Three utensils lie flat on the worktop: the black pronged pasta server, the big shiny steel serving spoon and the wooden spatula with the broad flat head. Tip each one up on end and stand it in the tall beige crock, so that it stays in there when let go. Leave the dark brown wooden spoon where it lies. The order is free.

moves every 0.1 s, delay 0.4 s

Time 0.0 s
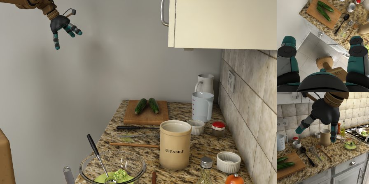C517 R411537613552585511503511401133t500420620i570540620m430540620e334484510

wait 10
R500502500
R500508500e500508500
R500515500e500517500
R500522500e500522500
R500526499e500522500
R500525499e500521500
R500521500e500520500
R500518500e500520500
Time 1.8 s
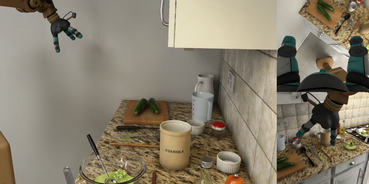C517 R411542613552585511503511401133t500420620i570540620m430540620e334488510

R500519500e500520500
R500520499e500520500
R500519500e500520500
R499514500e500520499
R499507500e500514499
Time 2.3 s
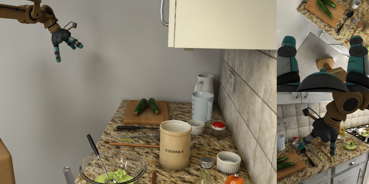C517 R411555613552585511503511401133t500420620i570540620m430540620e334499510

R500501499
hold
hold
hold
R509502496t500501500i499500500m501500500
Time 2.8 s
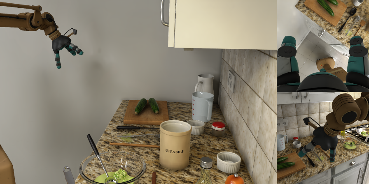C517 R411562613552585511503511401133t500420620i570540620m430540620e334510510

R520504491499500501500t500504500i496498500m504498500
R532506486498500503500t500508500i493496500m507496500
R541507481498501503500t500510500i492495500m508495500
R546508476498501503500t500511499i491495499m509495499
R546508473498500503500t500511499i491495499m509495499
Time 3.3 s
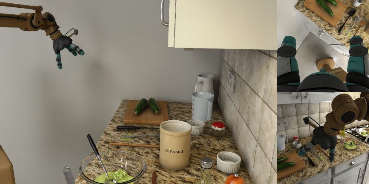C517 R414563612552585511503511401133t500420620i569540620m431540620e334510510

R545508471499500503500t500511499i491495499m509495499
R544508470499500502500t500511500i491495500m509495500
R543507468499501502500t500511500i490494500m510494500
R541507466499501502500t500511500i490494500m510494500
R540508464t500512499i490494499m510494499
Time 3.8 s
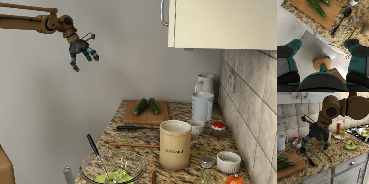C517 R437567600547588507502507400108t500436619i556532620m444532620e340511514

R539507462500500501500t500512496i490494496m510494496
R537507461500500501500t500511493i490494494m510494494
R535507461500500501500t500511491i490494492m510494492
R534507459t500505496i495497496m505497496
R533506457t500504497i495497496m505497496
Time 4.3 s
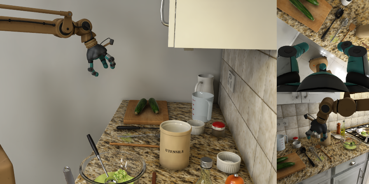C517 R461572582543590506501506400076t500453619i542524619m458524619e349513515

R530506456500501500500t500502499i497498499m503498499
R528507455501501500500t500505497i494496497m506496497
R526507456t500500499i500500499m500500499
R524506458t500503498i496498497m504498497
R518504468t500499500i501501499m499501499
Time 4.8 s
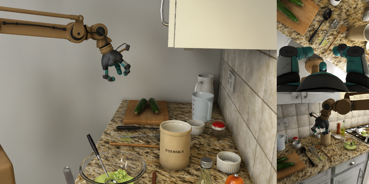C517 R482576558542591506500507400050t500465610i531518611m469518611e360516511

R511502478t500499501
R504501489t500498501
hold
hold
hold
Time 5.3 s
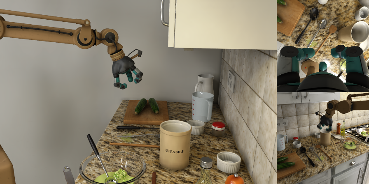C517 R493579540541591507500508400045t500467609i528516609m472516609e365518508

R503508501501501501500
R507518501501501502500
R511530502501501502500
R512540502502502503500
R513545501502503505500
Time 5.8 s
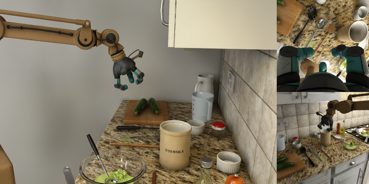C517 R494579538542591507500508400048t500466610i530517609m470517609e366518507

R515547500501503506500
R517547499500503507500
R517545496500503508500
R517542494500503508500
R517538492499502508500
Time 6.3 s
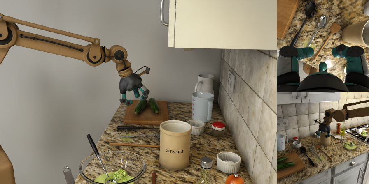C517 R501602539535593508495510401048t500465610i530517609m470517609e380526510

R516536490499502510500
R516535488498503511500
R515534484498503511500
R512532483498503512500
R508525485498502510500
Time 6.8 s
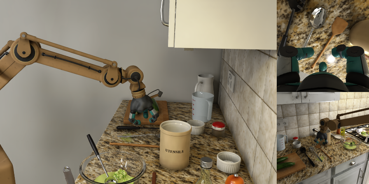C517 R510625536520598505488508401048t500465610i530517609m470517609e398544512

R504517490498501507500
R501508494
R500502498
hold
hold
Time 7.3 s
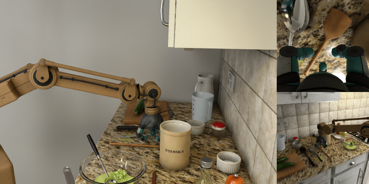C517 R516640529502600501483501401048t500465610i530517609m470517609e409563511

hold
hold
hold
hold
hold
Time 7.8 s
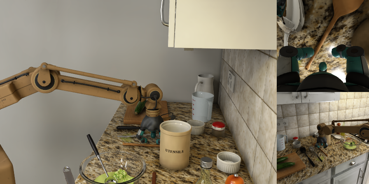C517 R516641528500600500483500401048t500465610i530517609m470517609e411567511

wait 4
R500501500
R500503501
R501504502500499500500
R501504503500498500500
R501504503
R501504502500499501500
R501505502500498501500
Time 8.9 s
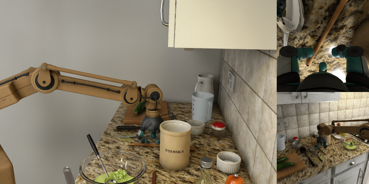C517 R516642528500600500483500401048t500465610i530517609m470517609e411567511

R501505502500498500500
R500504502
R500504501
R500505500
R500505500
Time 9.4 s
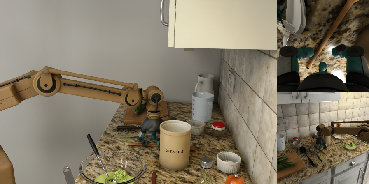C517 R517645530499600500487500401048t500465610i530517609m470517609e412571512

R499504500
R499504500
R500505500
R500505500
R500505500
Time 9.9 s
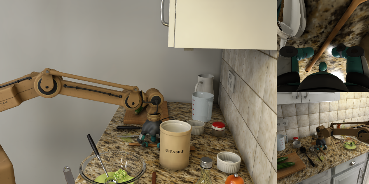C517 R517647530500600500487500401048t500465610i530517609m470517609e413572512

R499504500
R500499499
R500498499
hold
hold
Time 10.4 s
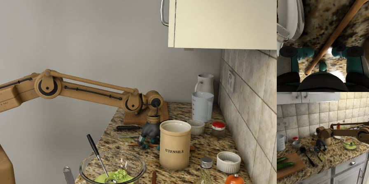C517 R517650530500600500487500401048t500466609i530517609m470517609e413573512

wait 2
Rt500503500i497498500m503498500
Rt500505500i496497500m504498500
Rt500505500
Rt500505500i496498500m504498500
Rt500505500i496498500m504498500
Rt500505500i496498500m504498500
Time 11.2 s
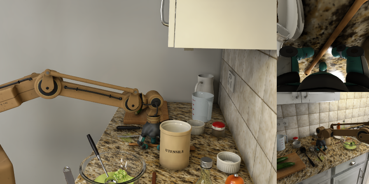C517 R517649530500600500487500401047t500466610i529517609m471517609e413573512

Rt500505500i496498500m504498500
Rt500505500i496498500m504498500
Rt500505500i496498500m504498500
Rt500505500i496498500m504498500
Rt500505500i495497502m505497502
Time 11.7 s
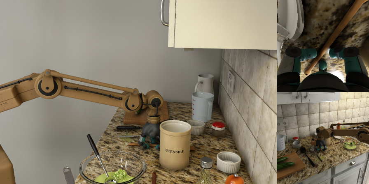C517 R517649530500600500487500401034t500474610i524514609m476514609e413573512

Rt500505500i495497503m505497503
Rt500502500i494497502m506497502
Rt500499500i496498500m506497500
Rt500499499i500500499
R500501500m505497498
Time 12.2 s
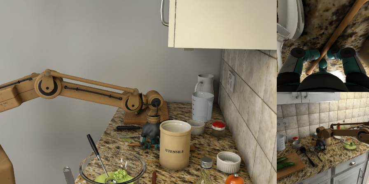C517 R517649530500600500487500401021t500481610i519511610m481511610e413573512

hold
Rm504498498
Rm504498497
Rm504498497
Rm504498497
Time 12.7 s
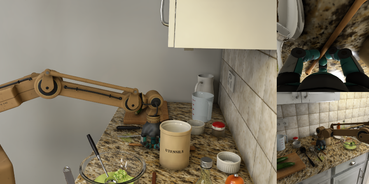C517 R517649530500600500487500401015t500480610i516509612m487508612e413573512

hold
Rm504498497
hold
Rm504498497
hold
Rt500502499i498499499m502499498
Rt500504497i496498497m504498496
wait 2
R493499501
R485498502
R476498504
R470498504
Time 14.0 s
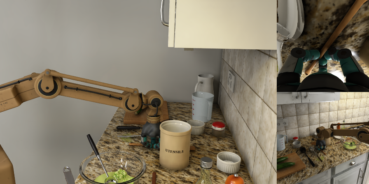C517 R517649530500600500487500401011t500480610i513508610m489506611e413573512

R468499504
R469499504
R476500503
R484501502
R492500501t500502498i501500499m501499497
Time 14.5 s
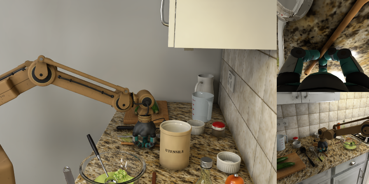C517 R506649531500600500487500401011t500480610i513508610m489506611e408560512

Rt500499499i504502499m496503498
Rt500497500i506503500m492505500
Rm492505499
Ri505503501m493504500
R501500500t500499500i502501500m497502500
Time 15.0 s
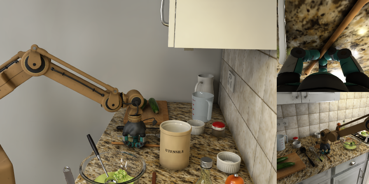C517 R497649532500600500487500401012t500480609i514508609m489507610e402551513

R507499499t500496500i504502500m496503500
R515497498t500495500i504502500m496502500
R524498496t500496500
R531499495
R533501495
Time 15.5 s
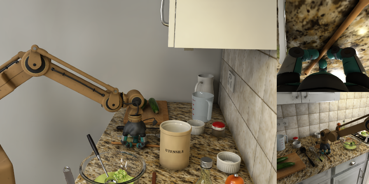C517 R498649532500600500487500401026t500477609i520512609m480512609e403552513

R531502495
R524502496
R516502498
R508502499
hold
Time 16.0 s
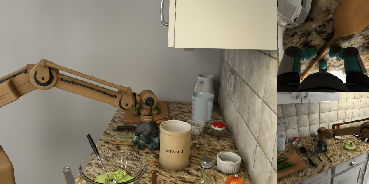C517 R512649530499600500487500401033t500473610i523513609m477513609e409563512

hold
hold
R500500498
R500501496t500501501i499499500m501499500
Rt500504500i496498500m504498500
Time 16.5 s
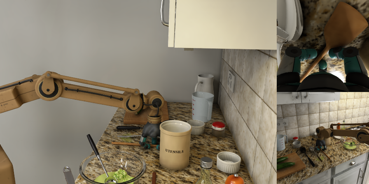C517 R518650530500600500487500401033t500473609i523513609m477513609e413575512

hold
Rt500505500i496497500m504498500
Rt500504501i495497502m505497502
Rt500504501i494497503m505497503
Rt500504501i494497502m506497502
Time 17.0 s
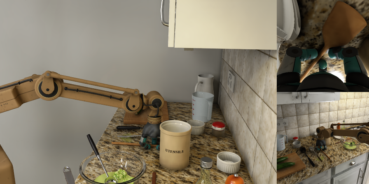C517 R518650529500600500487500401029t500475609i522513610m478513610e413574511

Rt500505500i495497500m505497500
Rt500500499i496498499m505497499
hold
Rt500499499i497498498
R500501501i497498499m504498498
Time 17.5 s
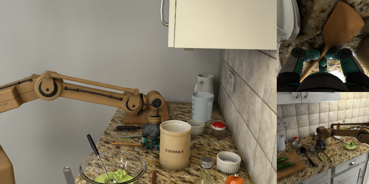C517 R518649529500600500487500401014t500482610i515509612m485509612e413574511

Ri497498499
R499501500i497498499m504498498
R499501500i501500500
Rm504498497
Rt500501499i498499498m502499498
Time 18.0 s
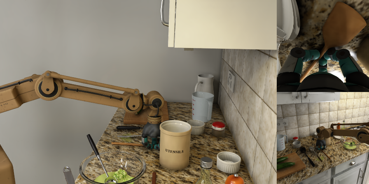C517 R518649529500600500487500401011t500480610i512507611m489507611e413574511

R500502500t500503498i495497496m504498496
hold
R500501500
hold
hold
R500493500
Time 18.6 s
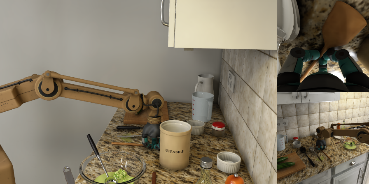C517 R518650529500600500487500401008t500480609i510506610m490506610e413574511

R500485500
R499479500
R499477500i496498496m504497495
R500479500t500504497m505497495
R500484500i495497495
R499491500t500505497m506497494
Rt500505496i494496494m507496493
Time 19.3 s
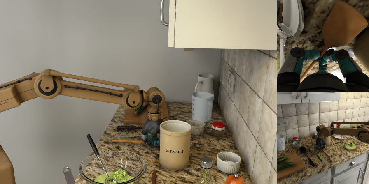C517 R518644529500600500487500401008t500480609i510506610m491505610e413572511

R500499500
hold
R500498500500500499500
R501491502501500497500
R502482504503501494500
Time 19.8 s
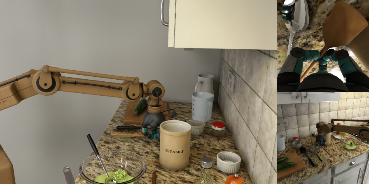C517 R518637529500600500487500401007t500480609i510506610m491505610e412569511

R501471505506503490500
R498462504508504487500
R490458501509505486500
R485459498509505485500
R484463495509505485500
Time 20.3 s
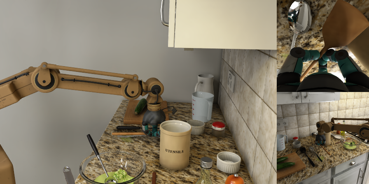C517 R519634530504600502487503401006t500480609i509505609m491505610e410565511

R487468492510504485500
R495473490510503485500
R502476488510503485500
R507477485509503484500
R511477482508504484500
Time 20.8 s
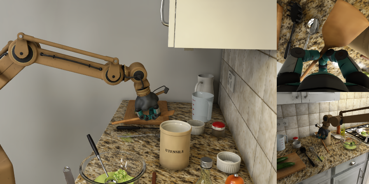C517 R513611530533592518481526405006t500480609i509505609m491505610e389533505

R514477480507504484500
R517477477507504483500
R519477473506505483500
R520476469505507483500
R520476466504508484500
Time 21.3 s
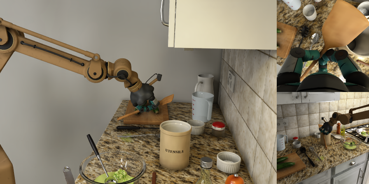C517 R516599523557577529485545412006t500480609i509505609m491505610e382527501

R519477463503508484500
R519478459502509484500
R518479457502510484500
R516480456501511485500
R514483454500511487500
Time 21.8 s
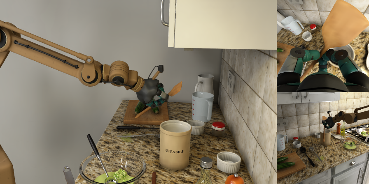C517 R527586508580552529492558419006t500480609i509505609m491505610e380526496

R511487458499511489500
R509493465497510492500
R508503481494507495500
R507513497492504499500
R506520509491503502500
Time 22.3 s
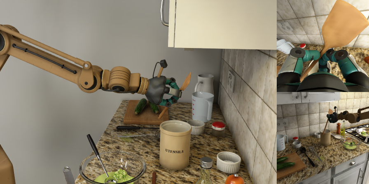C517 R536575484595527514493562422006t500480609i509505609m491505610e383528490

R506522515490502504500
R506522517490501504500
R505521516490500504500
R504519516491500503500
R504517514492500503500
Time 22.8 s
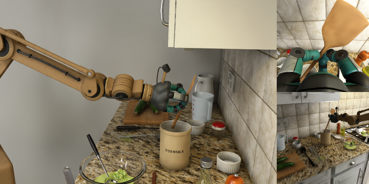C517 R541578476598521500488554416006t500480609i509505609m491505610e387532489

R505517514492500503500
R505517513492500503500
R504516514493500503500
R503515514493500502500
R503514512493500502500
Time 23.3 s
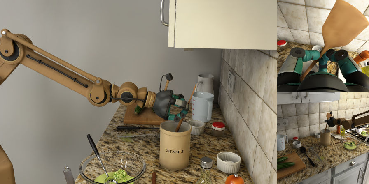C517 R544590485596526495485537408006t500480609i509505609m491505610e392536493

R503511509494500502500
R501506505496500501500
hold
hold
R500499500
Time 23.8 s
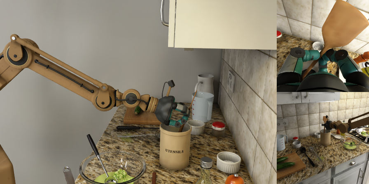C517 R546599492595529491484523404006t500480609i509505609m491505610e396541497

Rt500505497
Rt500502498i499499496m502499495
Rt500497500i508504500m493504499
Rt500494500i513508500m486508502
Rt500494501i514508501m485509502
Rm489506501
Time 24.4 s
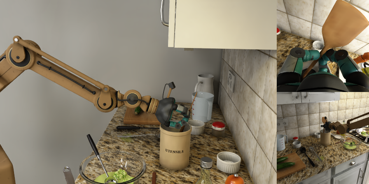C517 R547600493595530490484519403006t500480609i509505609m491505610e397542498

Ri505503501m495503500
hold
hold
hold
R495492500
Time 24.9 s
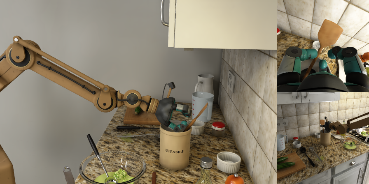C517 R546600493595530490484519403031t500474610i522513609m478513610e397542498

R489485501
R484481502
R480481503
R471483507500501501500
R464486513501500504500t500498500i502501500m499501500
R469497524502499510500t500495500i505503500m496502500
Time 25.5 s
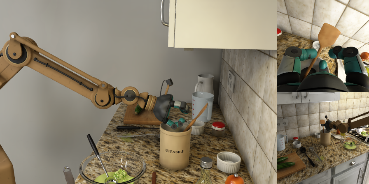C517 R543596493595530490484519403033t500473610i523513609m477513610e395539498

R478509534503499515500
R487516539503498518500i503502500
R492516537502498517500m498501500
R496508520
R499502505500499503500
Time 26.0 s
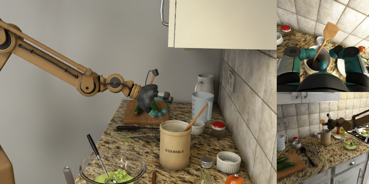C517 R528591501591539491482519404038t500470610i525515609m475514610e382527500

R498507512501498507500
R495515529502497514500
R493519538502496518500
R491519537501496518500
R491519534501496518500
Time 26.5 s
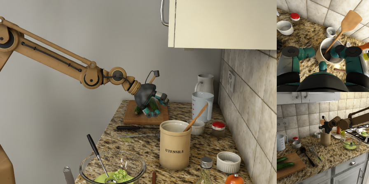C517 R524596513582557494481517403043t500468610i528516609m473516610e381526504

R491520533501496518500
R492520530501496517500
R492520526501496516500
R493520523500497516500
R495522521500497515500
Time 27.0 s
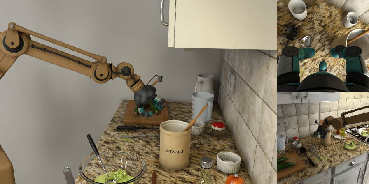C517 R520607533560580500483513402043t500468610i528516609m473516610e386531510

R496526517500498515500
R497529513499498515500
R498533510498499515500
R499536506498500514500
R499531503499501512500
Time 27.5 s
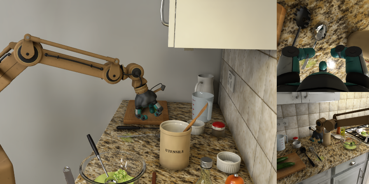C517 R516619546534594503486508401043t500468610i528516609m473516610e395542516

R499522501499501508500
R499510500499500504500
hold
hold
R500500499
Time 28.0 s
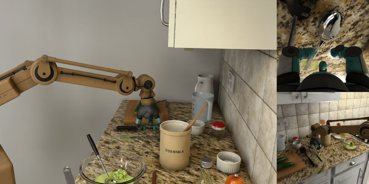C517 R515637550509600500485501401043t500468610i528516609m473516610e406561520

hold
hold
R499504502500499500500
R499509503
R500512503500499500500
R500512501
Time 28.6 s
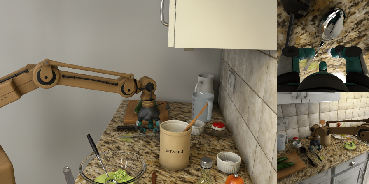C517 R515638550507600499485500401043t500468610i528516609m473516610e408565521

R500510500
R500509500
R500505500
R500501500
hold
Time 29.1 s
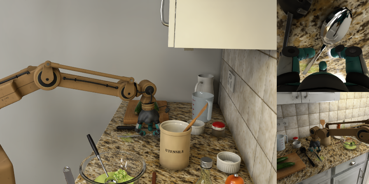C517 R514643551507600499487500401043t500468610i528516609m473516610e409567521

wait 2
Rt500502500i499499500m502499500
Rt500505500i496498500m505497500
Rt500505500
Rt500505500i496498500m505497500
Rt500505500i496497500m505497500
Rt500505500i496498500m505497500
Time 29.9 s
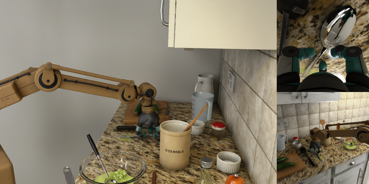C517 R515646551507600499487500401041t500469610i527516609m473515610e409568522

Rt500505500i496497500m506497501
Rt500505500i495497500m506496502
Rt500505500i495497502m506496501
Rt500505500i494497503m506497500
Rt500505500i494496501m505497499
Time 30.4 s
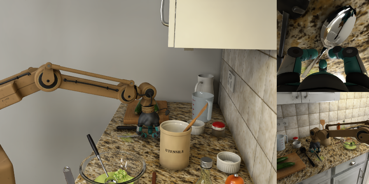C517 R515646551507600499487500401028t500476610i522513610m479512610e409568522

Rt500506499
Rt500501499i496497498m504498497
Ri496498498m504498497
Rm504498497
Rt500499500i497498498m504498498
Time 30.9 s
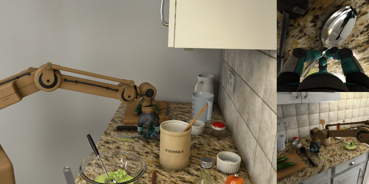C517 R515646551507600499487500401013t500483610i516509613m487508612e409568522

Ri497498498m503498498
Ri497498498
Ri497498498
Ri497498498
Rt500503498i496498497m504498496
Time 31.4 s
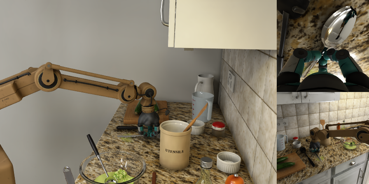C517 R515646551507600499487500401005t500484609i511506610m491505610e409568521

hold
Ri497498496
hold
Rt500502499i496498496m504497495
Rm505497495
Rt500502498i495497495
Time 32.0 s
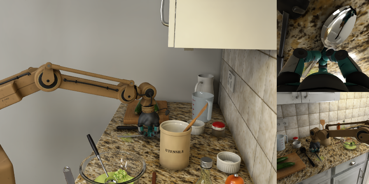C517 R515646551507600499487500401003t500485609i509505610m492505610e409568522

R500499500t500503498m506497494
R500492500i494497494m506496493
R500484500i494496493
R499479500t500504497i493496493m507496492
R500478500i493496492m508495491
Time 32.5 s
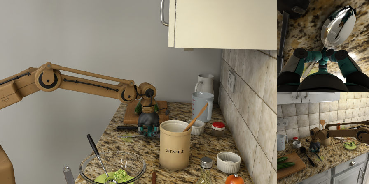C517 R515646551507600499487500401002t500486608i509505610m492505609e409568522

R500479499t500505496i492495491
R499483499m509495490
R499490500t500506495i491495490m509495489
Ri491495489m510494488
Rt500507495i490494489
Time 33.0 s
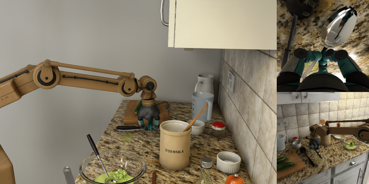C517 R515637551507600499487500401002t500486608i509505610m492505609e408566521

Rt500507494i490494488m511494487
R501499499i489494487m511494486
R506495497500499497500t500508493i489493486m512493485
R513491494500498493500
R520484490499498488500t500509493i488493485m512493484
R527478487499497485500t500509492i487493484m513493483
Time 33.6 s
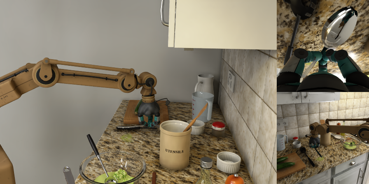C517 R515633551507600499487500401001t500486608i509505610m492504609e407564521

R530474486498496483500
R530471486497496482500t500510491i486492482m513492481
R528468485497496481500
R527466484496495481500t500511490i486492480m514492479
R526464484496494482500
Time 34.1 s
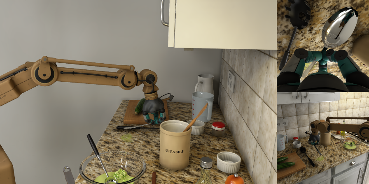C517 R524627547522597499490501401001t500486608i509505610m493504609e407562519

R524462486495494482500t500511489i485491479m515491478
R520461486494494483500
R516459486493493484500t500512488i484491477m515491476
R513459486491492485500
R508460487489492486500t500513488i484491476m516491475
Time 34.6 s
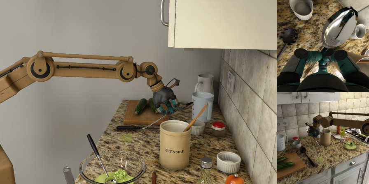C517 R539610539553585497499498400000t500486608i508505610m493504609e405556516

R499465489487492490500t500513487i483490475m516491474
R490472489486492496500
R481479485485492500500t500514486i483490473m517490472
R478483480487494502500
R487483471495497497500
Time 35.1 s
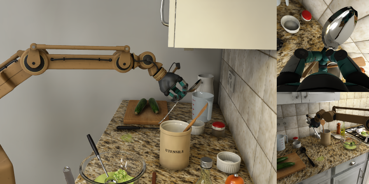C517 R548588532575566495510482402000t500486608i508505610m493504609e401548513

R500483464504500491500
R508485464510503488500
R511487469512504488500
R511492474511504489500
R509499477510504490500
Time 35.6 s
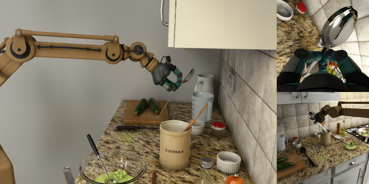C517 R541577522578561491520461410000t500487609i508505610m493504609e391536508

R504512484508503493500
R499524490505502497500
R496530495503501499500
R495531496502501499500
R495528496502501499500
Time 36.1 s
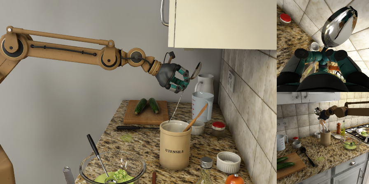C517 R546572506589546496507477403000t500487609i508505610m493504609e390534501

R495526496502501500500
R495524496502501500500
R495523497502501500500
R496522497502501500500
R496522496502501500500
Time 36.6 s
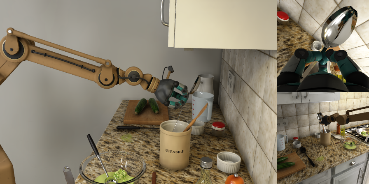C517 R545588502591542497504483401000t500487609i508505610m493504609e392536500

R495520496
R495516498501500500500
R497509499501500500500
hold
hold
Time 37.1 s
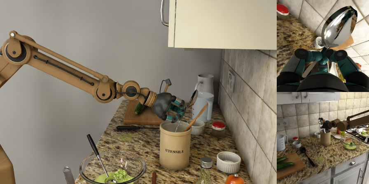C517 R543600500591542496502487401000t500487609i508505610m493504609e394538499

hold
hold
Ri483490474m516491474
Rt500508491i489494484m510494482
Rt500496498i502501494m496502497
Rt500488501i514508502m485509502
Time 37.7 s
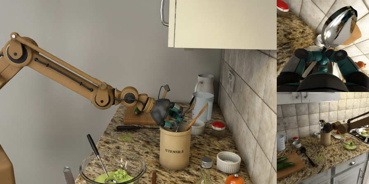C517 R542605499591542497502488401000t500487609i508505610m493504609e395539499

Rt500487502i517510503m483510504
Rt500488503i515509502m486508502
Rt500495501i507504500m493504500
Ri502501499
hold
Rt500501500
hold
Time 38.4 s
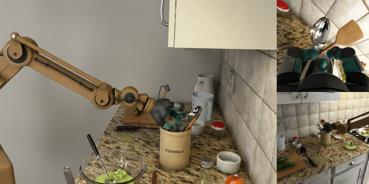C517 R541604499591542497502488401028t500475609i521512610m480512610e395539499

hold
R496492500
R491484501
R486480501
R482480501
R475479504501500501500
R469481509502500503500t500498500i501501500m498501500
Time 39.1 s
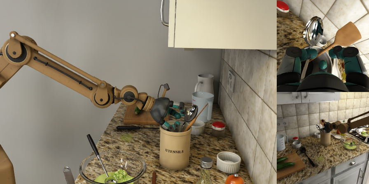C517 R540602499591542497502488401033t500474609i523514610m477513609e394538499

R473493523505500508500t500494500i504502500m495503500
R484508537507501513500t500494500i505503500m495503500
R494518545508501515500
R498519542508501515500
R499510522t500499500
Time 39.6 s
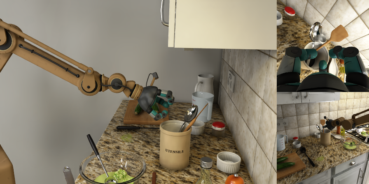C517 R527592502589545498502490400034t500473609i524514609m476514609e382527499

R499503506
R499508515502500506500
R500518535505501513500
R500524547506502517500
R497525547505502518500
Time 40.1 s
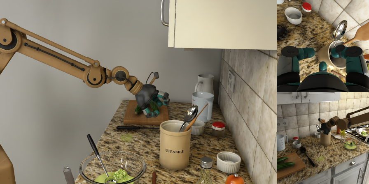C517 R524599520578563502502502400044t500468610i528516609m472516609e383528505

R495524545503502517500
R495524544503502517500
R494524542502502517500
R494523538500502516500
R494524535499502515500
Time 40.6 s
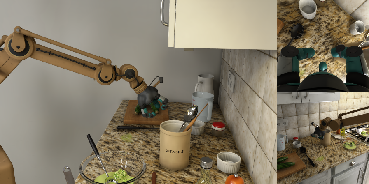C517 R523610540559581506497509400045t500467610i529516610m472516609e389535512

R495526533499502515500
R496529529498502514500
R496530524497502513500
R495526517497501510500
R495519510498500507500
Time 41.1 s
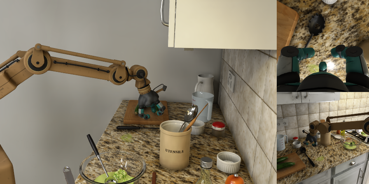C517 R519626564529595503490507401045t500467610i529516610m472516609e402556525

R497509504
R499503501
hold
hold
hold
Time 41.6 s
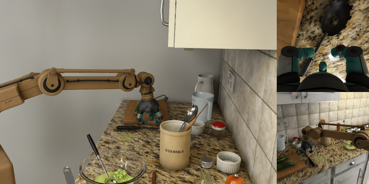C517 R517637572514599498487500401045t500467610i529516610m472516609e408576531

hold
hold
R500498500
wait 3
R500508501500501500500
R499516502
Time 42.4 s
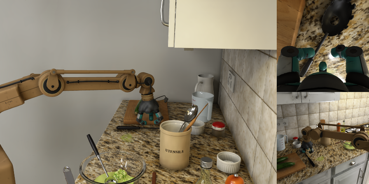C517 R517638572514599499487500401045t500467610i529516610m472516609e409577531

R499519503499501500500
R500518502499501500500
R501515501500501500500
R501512500
R500507499
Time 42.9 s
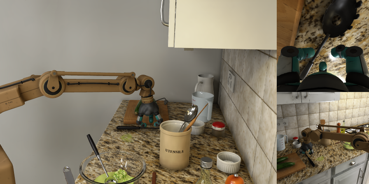C517 R517642572514599498486500401045t500467610i529516610m472516609e409578531

hold
hold
R500499500
Rt500502500i499499500m501499500
Rt500505500i496498500m504498500
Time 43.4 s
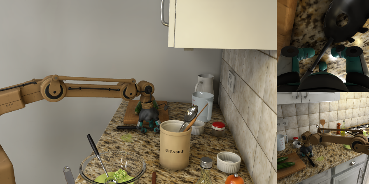C517 R517649573514599498485500401045t500467610i529516610m472516609e410583532

hold
Rt500505500i496497500m504498500
Rt500505500i496497500m504498500
Rt500505500i496497500m504498500
Rt500505500i495497500m504498500
Rt500505500i495497500m504497500
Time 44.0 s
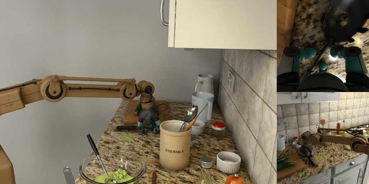C517 R517649573514599498485500401038t500472610i526515610m475515609e410583532

Rt500505500i495497501m504497500
Rt500505500i494497503m505497502
Rt500505500i494497502m506497503
Rt500505500i494497500m506496501
Rt500500499i499500499
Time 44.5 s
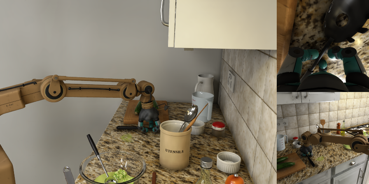C517 R517649573514599498485500401026t500478610i520512610m479512610e410583532

Rt500502498i497498497m502499497
Rt500505495i494496494m505497494
Rt500507494i491494492m507496492
Rt500507494
Ri493496494
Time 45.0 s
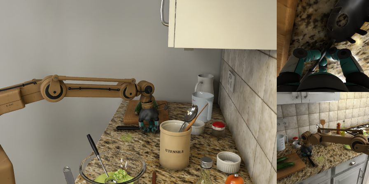C517 R517648573514599498485500401015t500483611i516509613m485509613e410583532

Ri494496495
hold
hold
R500492500
R500484500
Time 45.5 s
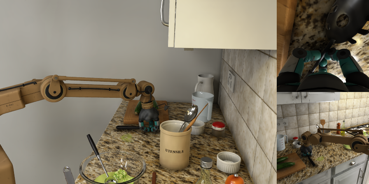C517 R517649573514599498485500401011t500483609i513507611m486508610e410583532

R499479499
R498477499
R498479499i495496495m505496496
R499483500i495495495m505496496
R500490500i495495495m505496496
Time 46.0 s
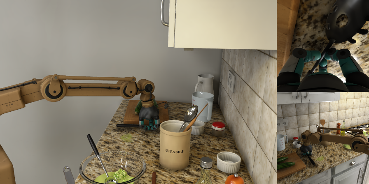C517 R517646573514599498485500401011t500483609i513507611m486508610e409582532

Ri495495495m505496495
Ri495495495m505495494
Ri495495495m505495494
Ri495495495m505495495
Ri495495495m504495495
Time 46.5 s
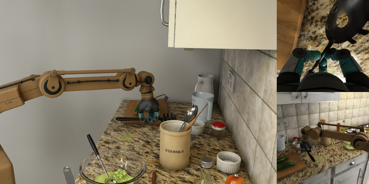C517 R517636573514599498485500401011t500483609i513507611m486508610e409578532

R501494497500499499500t500507494i496495495m504495495
R504486493499496496500i496495495m504495495
R508476486498493493500i496495495m504495495
R512468478497490491500i496495495m504495495
R515463471497488489500i496495496m504495496
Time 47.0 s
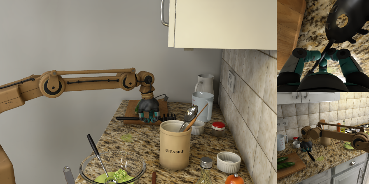C517 R517636573514599498485500401011t500483609i513507611m487508610e409578532

R516461466497486488500i496495496m504495496
R515461464496486488500i496494496m504495496
R513462462495486488500i496494495m504495495
R512463462495486488500i496494495m504495495
R509464463494487488500i496494495m504495495
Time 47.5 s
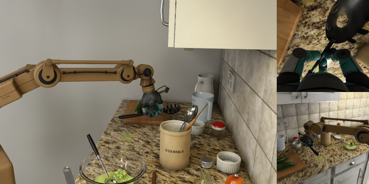C517 R523621562530595498502497400011t500483609i513508611m487508610e404560525

R508465464494487487500i496494496m504495496
R507467467494487487500i496494496m503495496
R506469470494488486500i496494496m503495496
R505471473495489486500i496494495m503495496
R505472477495489485500i496494495m503495496
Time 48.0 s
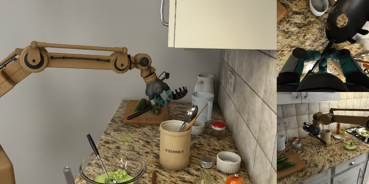C517 R530602543549587499524486404011t500483609i513508611m487508610e399546516

R506474479496490484500i496494495m503495496
R506476482497491484500i496494496m503495496
R507478485498493483500i497494496m503495496
R508480488500494482500t500507494i497494496m503495496
R509482491502496481500i497494495m503495496
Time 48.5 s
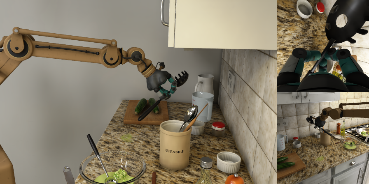C517 R534586528569572505539468414011t500483609i513507611m486508610e390534508

R510484492504498481500i497494495m503495496
R509487492506500482500i497494495m503495496
R507494491506501485500i497494496m503495496
R504503489506502487500i497494496m503495496
R500514489506502491500i497494496m503495496
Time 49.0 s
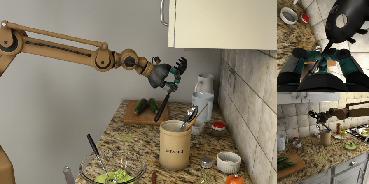C517 R539574520588546514537454419011t500483609i513508611m487508610e385529503

R496524491506501497500i497494496m503495496
R494530493506499500500i497494496m502495496
R493531493506499500500t500508493i497494496m502495496
R494528493506499500500i497494496m502495497
R494525494505499500500i497494496m502494497
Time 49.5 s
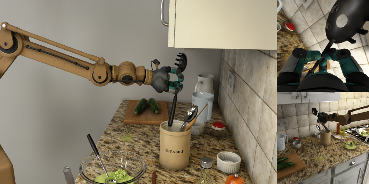C517 R542574515597520516523456413011t500483609i513508611m487508610e387531501

R494523494504499500500i497494496m502494497
R494523494505499501500i497493496m502494497
R494521494505499501500i497493496m502494496
R494518494504499500500i497493496m502494496
R495513496503500500500i497493496m502494497
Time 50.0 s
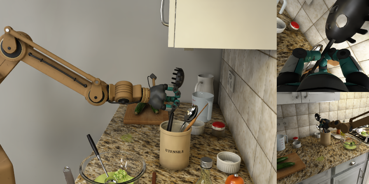C517 R539589512597517519524465409011t500484608i513508611m486508610e391534499

R497506498i497493496m502494497
R499501500500500500500i497493496m502494497
Ri497493496m502494497
Ri497493496m502494497
Rt500504497i498497498m501497498
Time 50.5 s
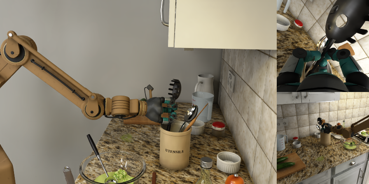C517 R536600509596516522525473407011t500484609i513508611m486508610e394538497

Rt500499500i499500500m501500500
Ri501500500m499500499
Rm498501497
Rt500500499i501501499
Rt500499499i502501498m498501498
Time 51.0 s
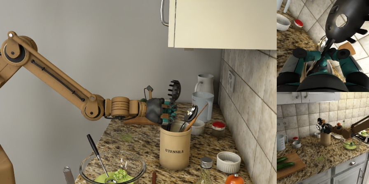C517 R536600509596516522525473407011t500483609i513508611m486508610e394538497

Rt500495499i507504497m495503500
Rt500492500i511506497m492505501
Rt500492500m493504501
Rt500496501i505503501m496502501
Ri501501502
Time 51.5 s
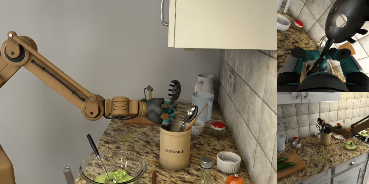C517 R536600509596516522525473407015t500481609i514508611m484509608e394538497

hold
hold
hold
R495493499
R490486498
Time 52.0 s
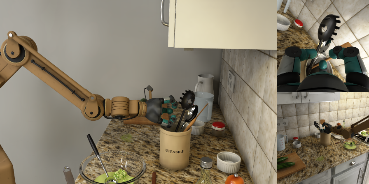C517 R536600509596516522525473407033t500473610i523514610m477513609e394538497

R484483497
R480484496
R472486495
R464488496501500502500t500498500i502501500m498501501
R460490503504499507500t500495500i505503500m495503501
R461494511506499511500t500492501i507504501m492505501
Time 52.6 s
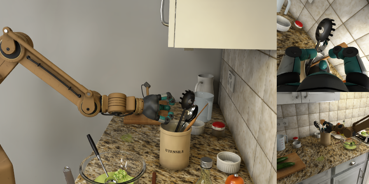C517 R532596508596516522525473407033t500473610i523513610m477513609e390533497

R468499515506500514500t500490504i509505504m490506504
R475502514506502516500t500489507i510506507m490506507
R479503510506505516500t500489508i510506508m490506508
R480502505505508515500
R481501501503510513500
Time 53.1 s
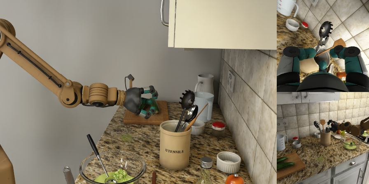C517 R513590508594524524528480406041t500469610i527515610m474515610e374521497

R482500497503512512500
R483498494503513510500
R484496493502513507500
R488496493501511504500
R493497495500507502500
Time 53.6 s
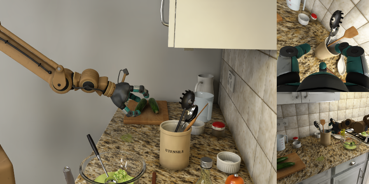C517 R501592512587547517521496402068t500455619i538522619m462522618e361515499

R497498498500504501500
hold
hold
hold
hold
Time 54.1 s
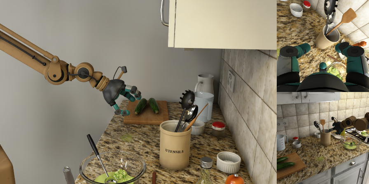C517 R493590509582557501501500400069t500455619i539522619m461523619e354513500

hold
R499501500
hold
hold
hold
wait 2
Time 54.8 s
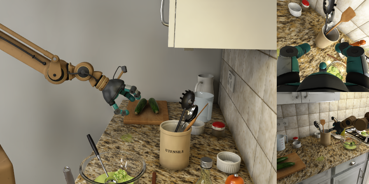C517 R493590509582557500500500400069t500455619i539522619m461523619e354513500

hold
hold
hold
hold
hold
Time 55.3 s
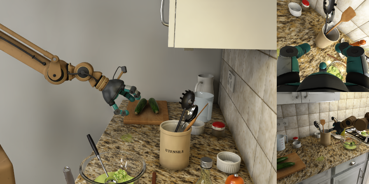C517 R493590509582557500500500400069t500455619i539522619m461523619e354513500

hold
hold
hold
hold
hold
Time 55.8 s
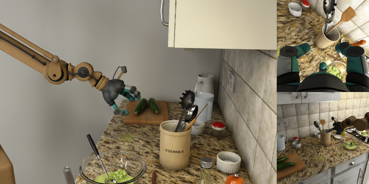C517 R493590509582557500500500400069t500455619i539522619m461523619e354513500

done
